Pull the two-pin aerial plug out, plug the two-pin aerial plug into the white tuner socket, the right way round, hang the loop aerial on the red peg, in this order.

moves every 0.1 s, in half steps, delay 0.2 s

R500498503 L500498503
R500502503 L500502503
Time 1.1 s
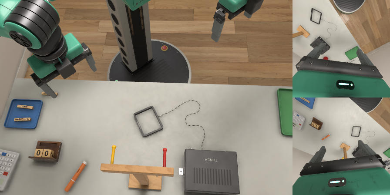C564 R443638328500600501579500561110e360595367 L546633362500600500580500560110e609592430

R501514504e502516496 L501516504e499518498
R501530504e502532499 L501532504e499536498
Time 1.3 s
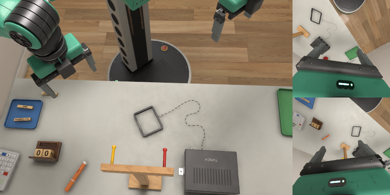C564 R443639328500600501579499561110e360595367 L546633362500600500580500560110e609592430

R500544503e502546499 L500544503e499548498
R500552503e499550496 L500550503e500550497
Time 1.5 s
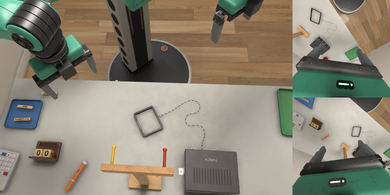C564 R443642328500600501579499561110e360599367 L546637362500600500580500560110e609596430

R500548503e499548496 L500548503e500548497
R500542503e500544497 L501544504e500544497
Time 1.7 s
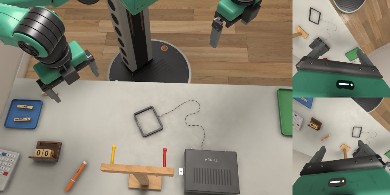C564 R443648328500600501579499561110e359605367 L546643362500600500580500560110e609601430

R501536504e502540499 L501538504e499542498
R501540504e502542499 L501540504e499544498
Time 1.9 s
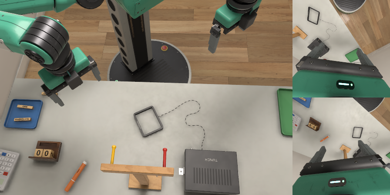C564 R443653328500600501579499561110e359609367 L546648362500600500580500560110e609606430

R500542503e500544497 L500542503e499546498
R500536503e502542499 L500536503e497542497
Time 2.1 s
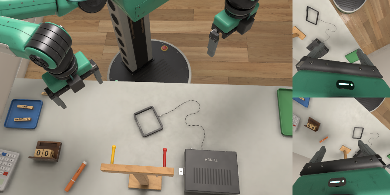C564 R443658328500600501579499561110e359614367 L546652362500600500580500560110e609611430

R500522503e503530500 L500522503e496532498
Re502514499
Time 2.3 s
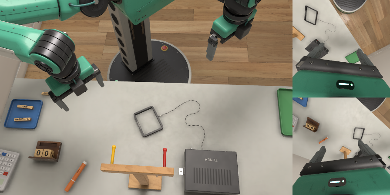C564 R443662328500600501579499561110e359619367 L546657362500600500580500560110e609615430

hold
hold
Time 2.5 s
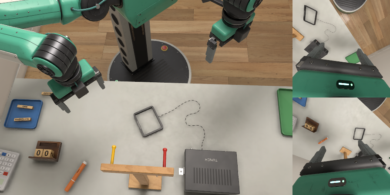C564 R443663328500600501579500561110e360620367 L546658362500600500580500560110e609617430

hold
hold
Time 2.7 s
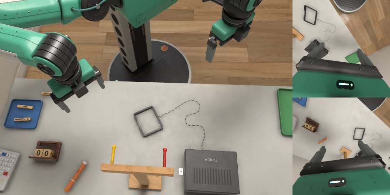C564 R443663328500600501579500561110e360620367 L546658362500600500580500560110e609617430

L498518491497506500492
L495538478494514499500
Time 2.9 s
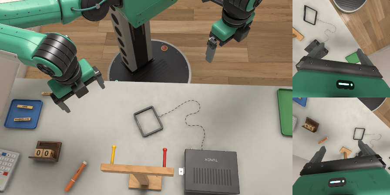C564 R443663328500600501579499561110e360620367 L546658362500600500580500560110e609617430

L490558464493520498500
L489570452490524498500
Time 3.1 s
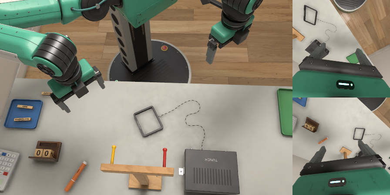C564 R443663328500600501579500561110e360620367 L545662359500600498583501556102e609620428

L488580448489526496500
L486582449489528496500
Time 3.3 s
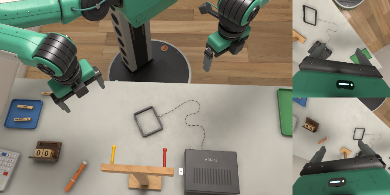C564 R443663328500600501579500561110e360620367 L544670354501600495588502548102e607624424

L486582449489528496500
L486582446489528496500
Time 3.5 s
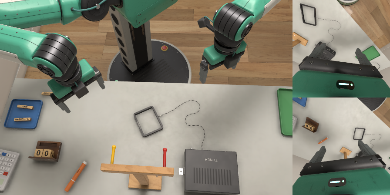C564 R443663328500600501579500561110e360620367 L542679348502600491592502539102e606629421

L486582446487528497500
L486582446487528497500
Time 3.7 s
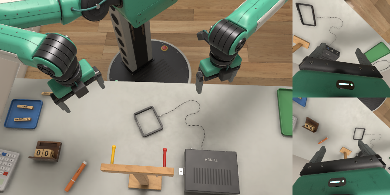C564 R443663328500600501579500561110e360620367 L541688342502599487596502528102e604635417

L486582446489528496500
L488582448490528498500e471544472
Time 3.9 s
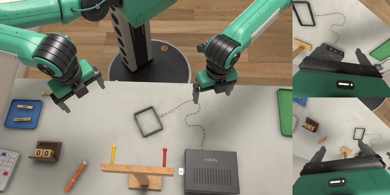C564 R443663328500600501579500561110e360620367 L539700334501598482599502515102e602641414

L489582452489526499500e475544476
L490578456490522498500e479554481
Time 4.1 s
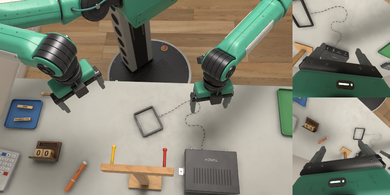C564 R443663328500600501579500561110e360620367 L537707329500598480600502507102e599645411

L495574463493514498500e478554480
L497574469494508499500e476548484
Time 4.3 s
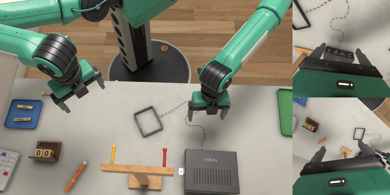C564 R443663328500600501579499561110e360620367 L536715324499597477600501498102e596651409

L498568470497506500500
L498554470497506500500
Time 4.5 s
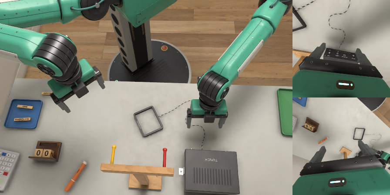C564 R443664328500600501579500561110e360621367 L536724320498597475600501495102e594656407

L498534470
L498514470
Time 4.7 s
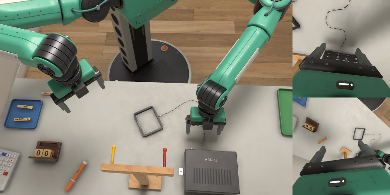C564 R443663328500600501579500561110e360620367 L535730317498597475600501493102e591660405

L499500480
hold
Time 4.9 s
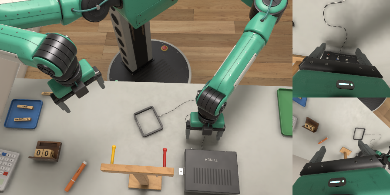C564 R443663328500600501579500561110e360621367 L535732313498597475600501492102e588662404

hold
hold
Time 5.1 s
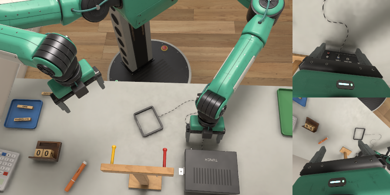C564 R443664328500600501579500561110e360621367 L535732312498597475600501492102e587662403

hold
hold
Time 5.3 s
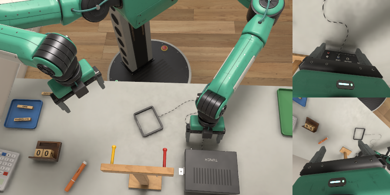C564 R443663328500600501579500561110e360621367 L535732312498597474600501492102e587662403

L501496504
hold
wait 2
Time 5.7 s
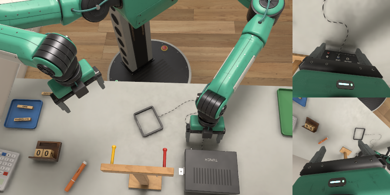C564 R443663328500600501579500561110e360621367 L535732312498597474600500492102e587662404

L498498494499500498460
L494498487499500498460
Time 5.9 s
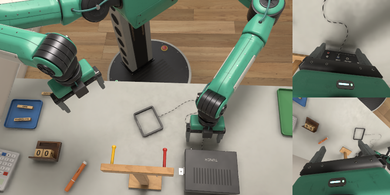C564 R443663328500600501579500561110e360621367 L535732312498597474600500492102e587662404

L494496484500500500460
L494496484500500500460
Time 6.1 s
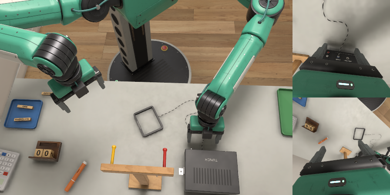C564 R443663328500600501579500561110e360621367 L535732311498597474600500492070e586662403

L494496484499500498461
L496496485
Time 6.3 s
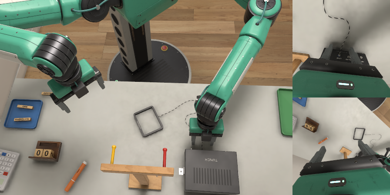C564 R443663328500600501579500561110e360621367 L534732309498597474600500492035e583662402

L500498487
L501498489
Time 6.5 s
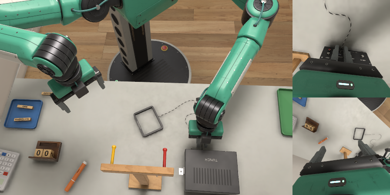C564 R443663328500600501579500561110e360621367 L533732306499597474600499492017e581662401

L498498491
L498496494
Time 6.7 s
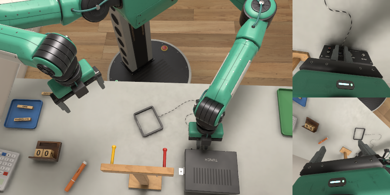C564 R443663328500600501579500561110e360621367 L534732305499597474600499492017e580663400

hold
hold
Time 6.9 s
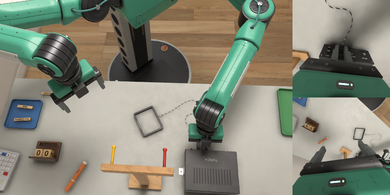C564 R443664328500600501579500561110e360621367 L533732304499597474600499492017e579663400

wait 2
L501498502500500500483
hold
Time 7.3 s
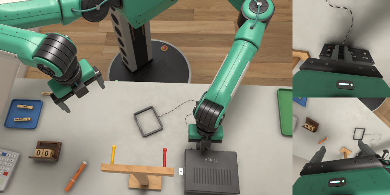C564 R443663328500600501579500561110e360621367 L533732304499597474600499492017e579663399

hold
hold
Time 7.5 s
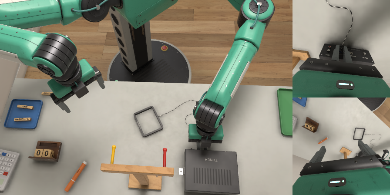C564 R443663328500600501579500561110e360621367 L533732304499597474600499492006e579663399

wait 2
L501498507
L500498513
L501498517
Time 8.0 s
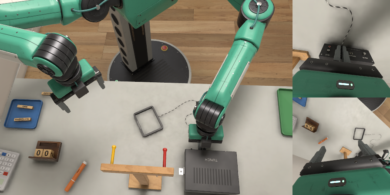C564 R443663328500600501579500561110e360621367 L533732304499597474600499492006e579663400

L503498519
L511498517
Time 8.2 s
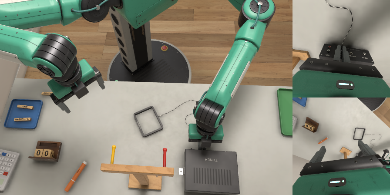C564 R443664327500600501579499561110e360621367 L533732305499596473600499492006e580663400

L522498513
L532498507
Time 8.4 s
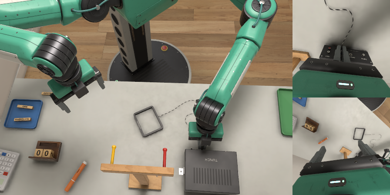C564 R443663328500600501579500561110e360621367 L534732307499597474600499492006e582662401

L538498502
L534498497
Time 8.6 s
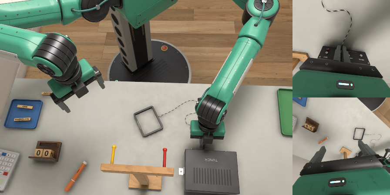C564 R443663328500600501579500561110e360621367 L537732308499597474600499492006e584662402

L523498494
L511498491
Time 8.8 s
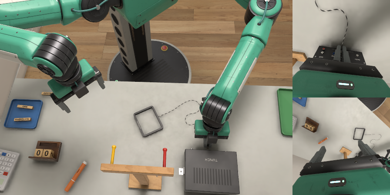C564 R443663328500600501579500561110e360621367 L541732307499597474600499492006e586663403

L504498492
L499498496
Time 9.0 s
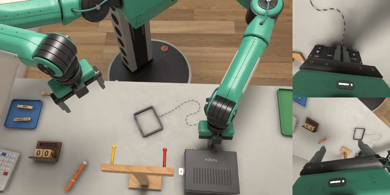C564 R443663328500600501579500561110e360621367 L543732306499597474600499492006e586663403

hold
hold
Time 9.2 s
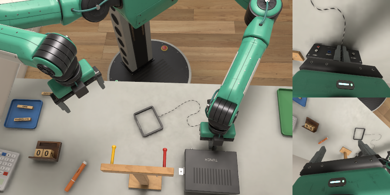C564 R443664328500600501579499561110e360621367 L543732305499597474600499492006e585663402

hold
L500496500
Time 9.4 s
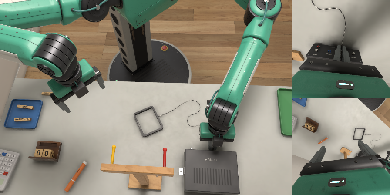C564 R443663328500600501579500561110e360621367 L543732305499597474600499492006e585663402

L500496497
L501496494
L501496494498500501500
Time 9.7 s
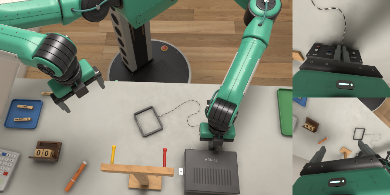C564 R443663328500600501579500561110e360621367 L543732305499597474600499492006e584663402

L499496493
L501496492
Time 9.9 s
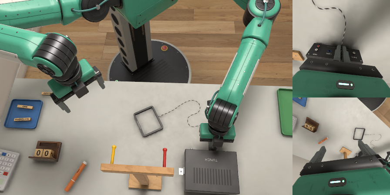C564 R443663328500600501579500561110e360621367 L543732304499597475600499492006e584663402

L501496489
L501496489
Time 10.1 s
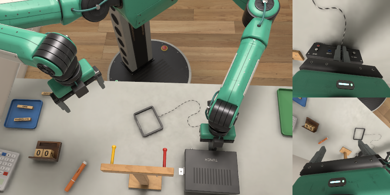C564 R443663328500600501579500561110e360621367 L543732304498597475600500492006e583663401

hold
L501496494
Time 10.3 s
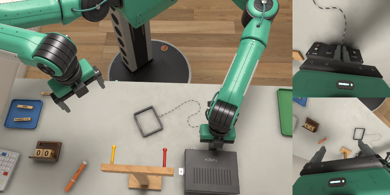C564 R443663328500600501579500561110e360621367 L543732303498597475600500492006e582664401

hold
hold
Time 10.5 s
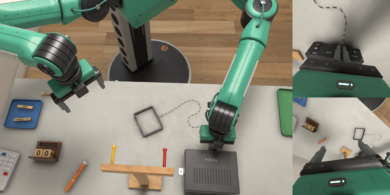C564 R443663328500600501579500561110e360621367 L543732303498597475600500492006e582664401

L500496497
L500496500
L501496502
L501496504
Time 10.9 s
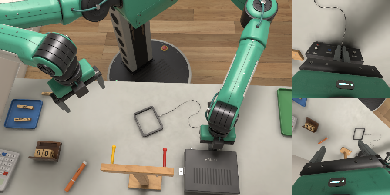C564 R443663328500600501579500561110e360621367 L543732303498597475600500492006e582663401

hold
hold
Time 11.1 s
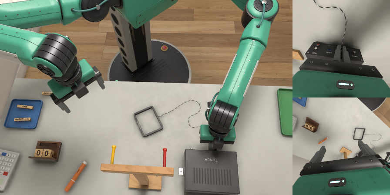C564 R443664328500600501579499561110e360621367 L543732303498597475600500492006e583663401

hold
hold
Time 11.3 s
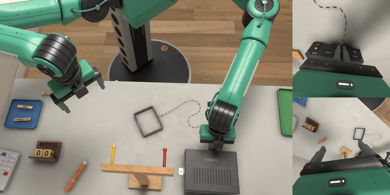C564 R443664328500600501579499561110e360621367 L543732303498597474600500492006e583663401

L500496503500500500512
hold
hold
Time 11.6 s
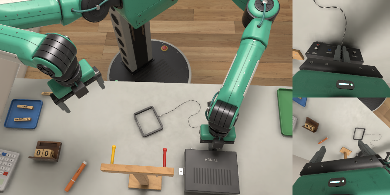C564 R443664328500600501579499561110e360621367 L543732303498597474600500492009e583663401

hold
hold
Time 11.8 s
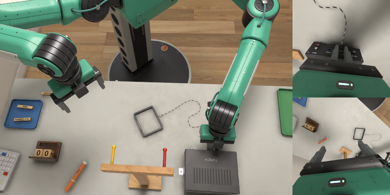C564 R443663328500600501579500561110e360621367 L543732303498597474600500492018e583663402

hold
R516512507497502500460 L503488519
R536528512496504498460 L505476535
R557544515493506495460 L514462535
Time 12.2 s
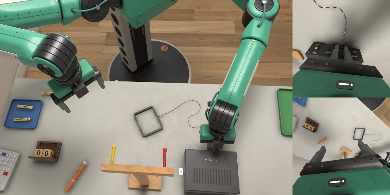C564 R443664328500600501579500561110e360620366 L543731304498597474600500492018e585663402

R568556516491508495460 L518448531
R574562517491508495477 L526428528
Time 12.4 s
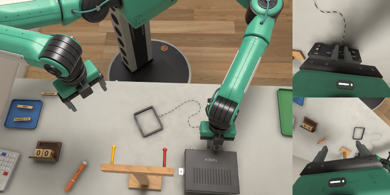C564 R448668329501600499580500560074e363619363 L544728308498597474600500492018e589660404

R578564518492510494500 L532416528
R579564520492510494500e571440457 L536410527
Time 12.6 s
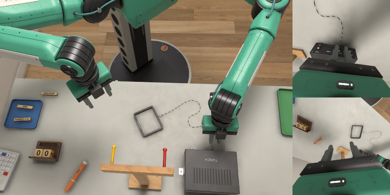C564 R456675330502600495582501557044e367616359 L546722311498597474600500492018e593655407

R578564518489508493500e585438455 L536414527
R578564518489508493500 L528430524
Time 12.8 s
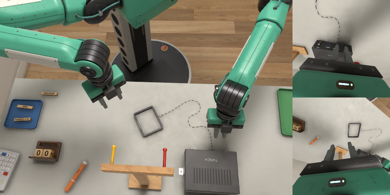C564 R464682332503600493584501554044e375609355 L550713313498597474600500492018e598650410

R578564518491510492500 L518452516
R579564517491510492500 L509472508
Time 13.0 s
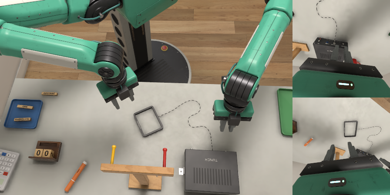C564 R473690334504599488586502551044e386602350 L554704316498596474600500492018e601646413

R577564517491508492500
R567568517492506494500e601522437
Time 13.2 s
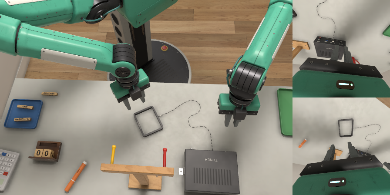C564 R481697336506599485588502548044e399597344 L555699317498597474600500492018e602644414

R553572513492506494500e570564428
R531578506494508492500e557568440
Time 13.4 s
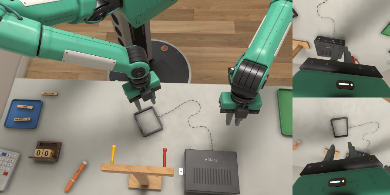C564 R489704337507598482589502545044e411598338 L555699317498597474600500492018e602644413

R514578501495506494500e551554455
R506564501495504497500e538542468
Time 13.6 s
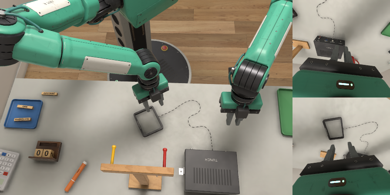C564 R494713339508597479590501543044e417605331 L555699317498597474600500492018e602644413

R501546502e526534478
R500524503e514518488
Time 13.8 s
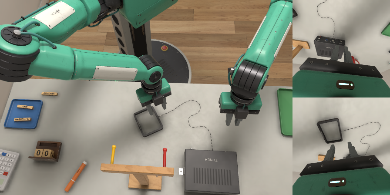C564 R495721338509597478591501541044e422610328 L555699317498597474600500492018e602644413

R500506503499500498500
hold
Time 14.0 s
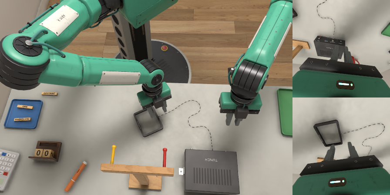C564 R495726339510597477592501540044e423612326 L555699317498597474600500492018e602644414

hold
hold
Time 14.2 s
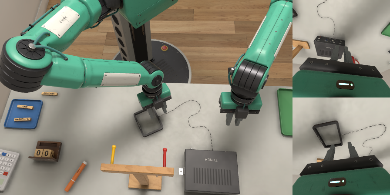C564 R495726339510597476592500540044e423612326 L555699317498597474600500492018e602644414

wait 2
R500496503
hold
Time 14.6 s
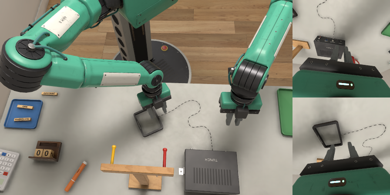C564 R495726339510597476592500540044e423612326 L555699317498597474600500492018e602644414

hold
hold
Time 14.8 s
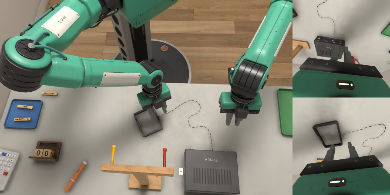C564 R495726339510597476592500540044e423612326 L555699317498597474600500492018e602644413

R503514497500500500488
R505530493
R504538492500498500500
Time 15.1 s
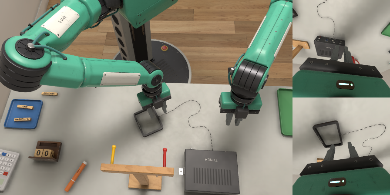C564 R495726338510597476592500540044e424613326 L555699317498597474600500492018e602644413

R504538492
R504532492
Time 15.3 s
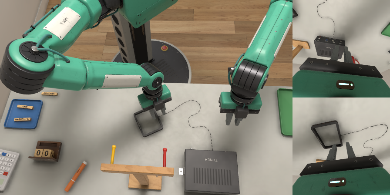C564 R495730337510597476591500541032e426615324 L555699317498597474600500492018e602644413

R502526496
R503522497
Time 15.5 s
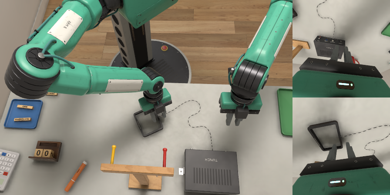C564 R496735336510597477591500541032e428618323 L555699317498597474600500492018e602644413

R503518497
R502510499
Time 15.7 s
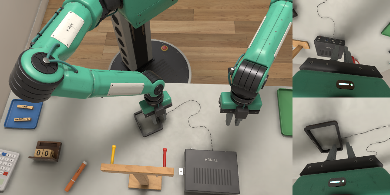C564 R496738335510597477591500541032e429620322 L555699317498597474600500492018e602644413

hold
hold
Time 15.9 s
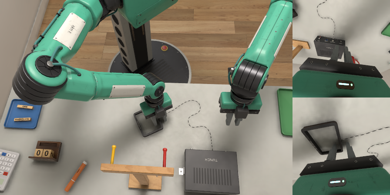C564 R496740335510597477591500541032e429621322 L555699317498597474600500492018e602644413

hold
R500498503500500500468
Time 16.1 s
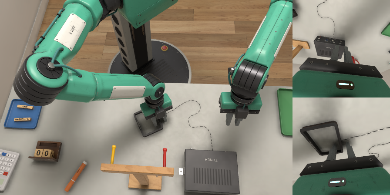C564 R496740335510597477591500541032e429621322 L555699317498597474600500492018e602644413

hold
hold
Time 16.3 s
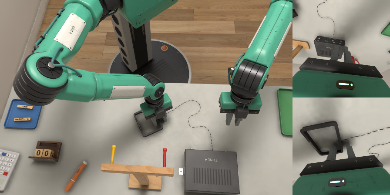C564 R496740335510597477591500541019e429621322 L555699317498597474600500492018e602644414

hold
hold
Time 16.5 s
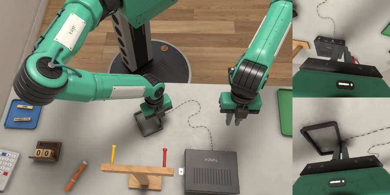C564 R496740335511597477591500541006e429621322 L555699317498597474600500492018e602644414

hold
R501474502493494504500
R500450500486488509500
R500438497482486513500e514458517
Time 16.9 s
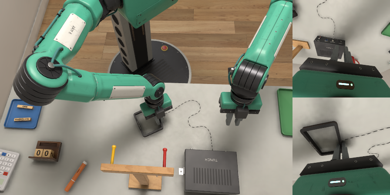C564 R496738335510596475590502543006e430619322 L555699317498597474600500492018e602644414

R499438493479484515500e503476510
R501444486476482518500e503490503
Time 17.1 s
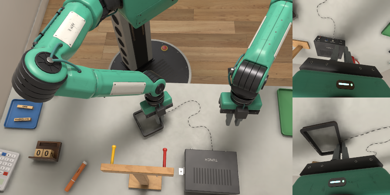C564 R496733334508595471588506546006e431614324 L555699317498597474600500492018e602644414

R503452479474482519500e510496499 L500498503
R505458478474482519500e514498498
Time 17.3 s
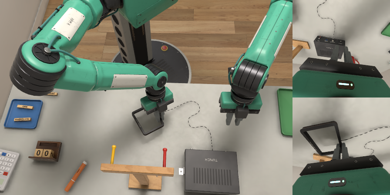C564 R496726333505593463585516551006e430613325 L555699317498597474600500492018e602644413

R508456478476482518500e516496500
R508456478476480518500e519488505
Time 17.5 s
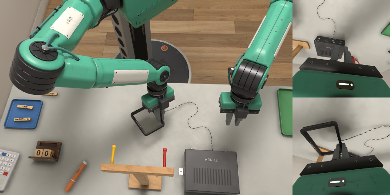C564 R497722330501589455579526555006e432613325 L555699317498597474600500492018e602644414

R506456479474480516500e519488505
R506456479474480516500e511498501
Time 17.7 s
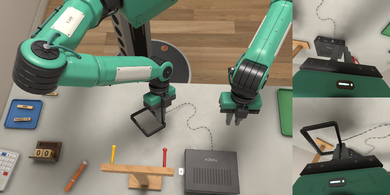C564 R498717328499585447573536558006e433611325 L555699317498597474600500492018e602644414

R506456479473482517500e510504497
R506456479474482519500e509504498
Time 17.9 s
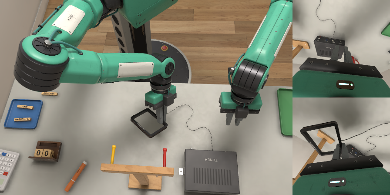C564 R498713325499579439566546559006e434610326 L555699317498597474600500492018e602644414

R508454478476480518500e508494504
R509454477474480516500e507494502
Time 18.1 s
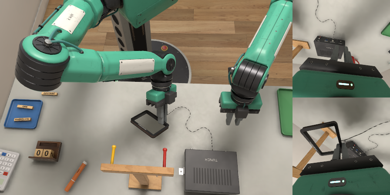C564 R499708322498573432558556559006e435611326 L555699317498597474600500492018e602644414

R509456480474482516500e507500499
R510458478474482516500e508498501
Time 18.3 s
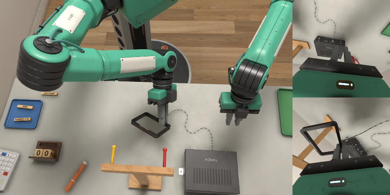C564 R500702319500565424547567557006e435610326 L555699317498597474600500492018e602644414

R511460475473480517500e504498502
R509460477474480519500e497504500
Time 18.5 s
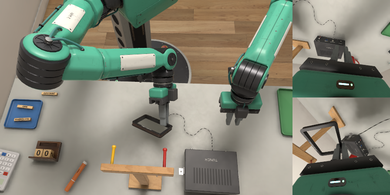C564 R501699317501559420541573554006e435609326 L555699317498597474600500492018e602644414

R510458478476482518500e500496503
R512458477474482516500e506482508
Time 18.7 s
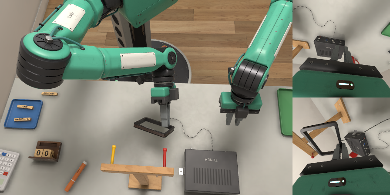C564 R502695314504551414531581550006e435609326 L555699317498597474600500492018e602644414

R512458477474480516500e505480512
R513460478476480518500e494492505
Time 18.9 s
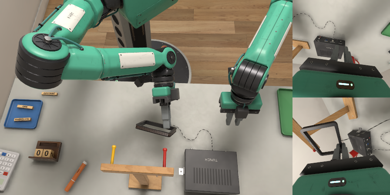C564 R503689310508542409521588542006e435607327 L555699317498597474600500492018e602644414

R512462480477482516500e486504499
R508470485479486512500e489502499
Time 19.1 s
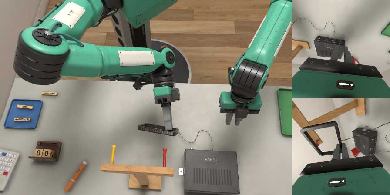C564 R505686308511536407514592537006e434606328 L555699317498597474600500492018e602644414

R505476491485490507500e497496503
R505486496494494505500e500496503
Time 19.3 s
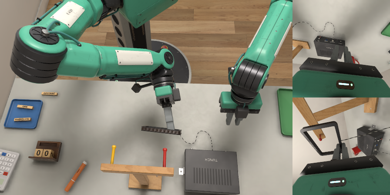C564 R506682306516529406506595530006e433606328 L555699317498597474600500492018e602644414

R501494502497498503500
hold
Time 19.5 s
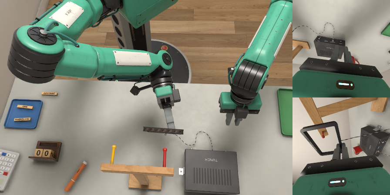C564 R506680305518525405503597526006e432605329 L555699317498597474600500492018e602644414

hold
hold
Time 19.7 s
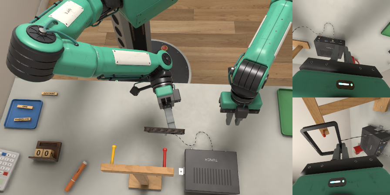C564 R506680305518524405502597525006e433605329 L555699317498597474600500492018e602644414

hold
hold
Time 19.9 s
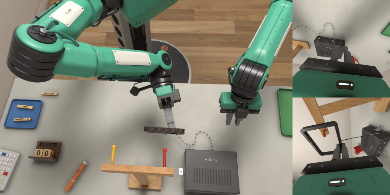C564 R506680305518524405502597525006e433605329 L555699317498597474600500492018e602644414

R502504480501500502500
R501508457
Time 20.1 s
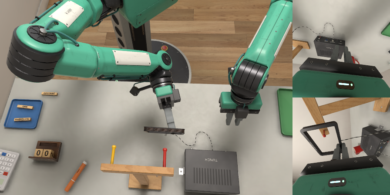C564 R506680305518524405502597525006e433605329 L555699317498597474600500492018e602644414

R500510448503500500500e478514495
R499510449e479516494
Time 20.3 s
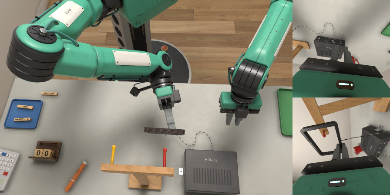C564 R507681301518525405501597526006e431606328 L555699317498597474600500492018e602644414

R499506452e483512496
R497504459e489510496
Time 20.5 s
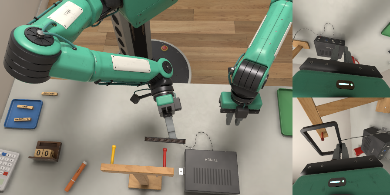C564 R507683295518526405502596527006e429607328 L555699317498597474600500492018e602644414

R497506471e493510495
R497508484
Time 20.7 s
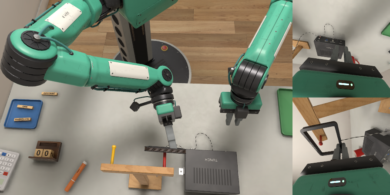C564 R506684290518526405502596527006e427608328 L555699317498597474600500492018e602644414

R499510493
R500510497
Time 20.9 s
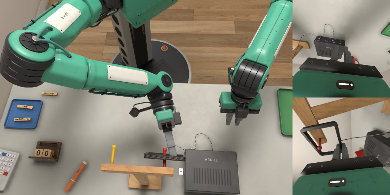C564 R506685287518526405502596527006e426609327 L555699317498597474600500492018e602644414

R501506502
hold
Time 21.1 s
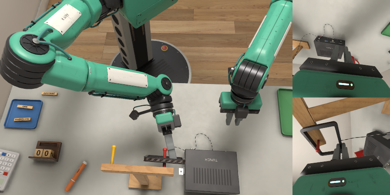C564 R506686286518526405502596527006e427610327 L555699317498597474600500492018e602644414

R500500503501500502500
hold
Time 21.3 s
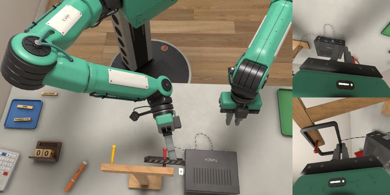C564 R506687286518526405502596527006e427610327 L555699317498597474600500492018e602644414

R500498503
R500498503500500500522
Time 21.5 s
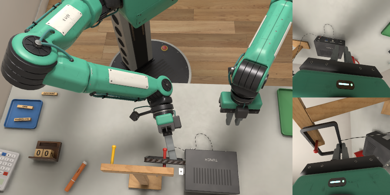C564 R506687286518526405501596527006e427610327 L555699317498597474600500492018e602644414

hold
hold
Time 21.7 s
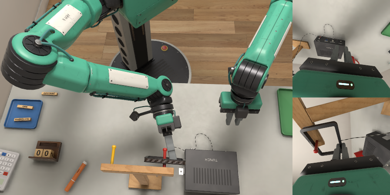C564 R506687286518526405501596527008e427610327 L555699317498597474600500492018e602644414

hold
hold
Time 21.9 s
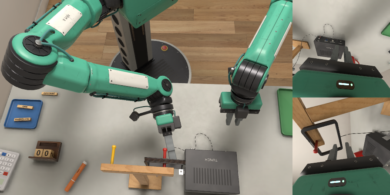C564 R506687285518526405501596527028e427610327 L555699317498597474600500492018e602644414

hold
hold
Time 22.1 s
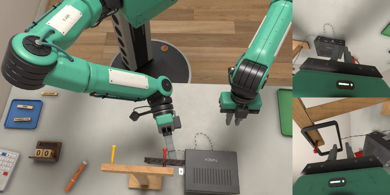C564 R506687286518526405501596527028e427610327 L555699317498597474600500492018e602644414

hold
R500496518
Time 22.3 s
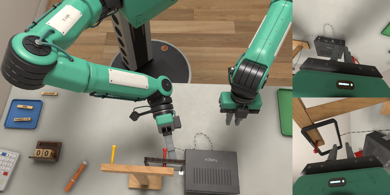C564 R506687286518526405501596527028e427610327 L555699317498597474600500492018e602644414

R498494535
R499490545
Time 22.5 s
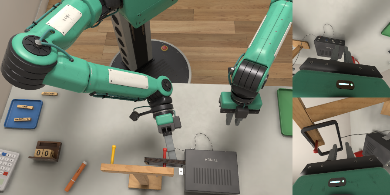C564 R506687286518526405501596527028e428610327 L555699317498597474600500492018e602644414

R498490551e510498499
R499490561e514498498
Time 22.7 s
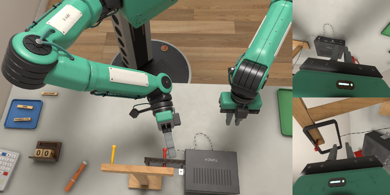C564 R505686290518526405501596527028e429609327 L555699317498597474600500492018e602644414

R498490567e523498499
R499490558e520494499
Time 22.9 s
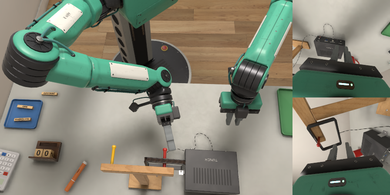C564 R505685296518526405501596527028e430608327 L555699317498597474600500492018e602644414

R498492541e518496500
R500494521
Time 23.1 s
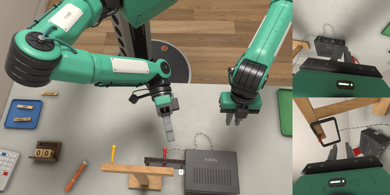C564 R505684303518526405501596527028e432608327 L555699317498597474600500492018e602644414

R499498508
hold
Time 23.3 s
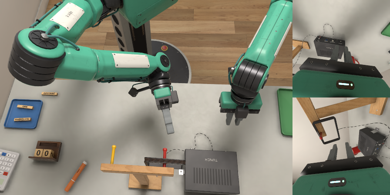C564 R505684306518526405501596527028e433607327 L555699317498597474600500492018e602644414

hold
hold
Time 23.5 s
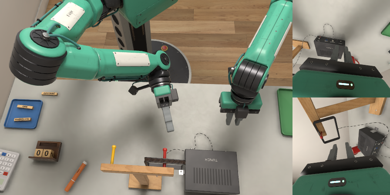C564 R505684307518526405501596527028e433607327 L555699317498597474600500492018e602644414

hold
hold
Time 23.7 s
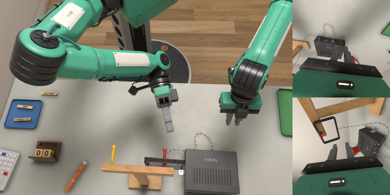C564 R505684307518526405501596527028e433607327 L555699317498597474600500492018e602644414

hold
hold
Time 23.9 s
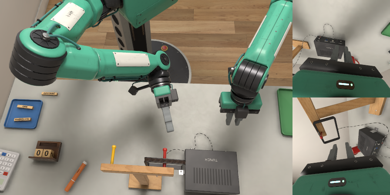C564 R505684307518526405501596527028e433607327 L555699317498597474600500492018e602644414

hold
hold
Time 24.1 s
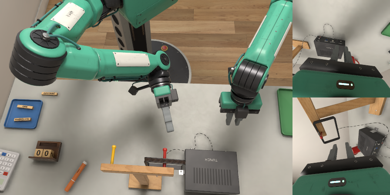C564 R505684307518526405501596527028e433607327 L555699317498597474600500492018e602644414

hold
hold
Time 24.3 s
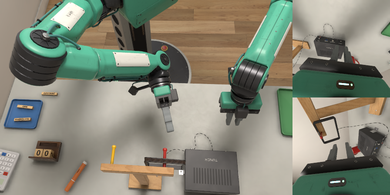C564 R505684307518526405501596527028e433607327 L555699317498597474600500492018e602644414

done
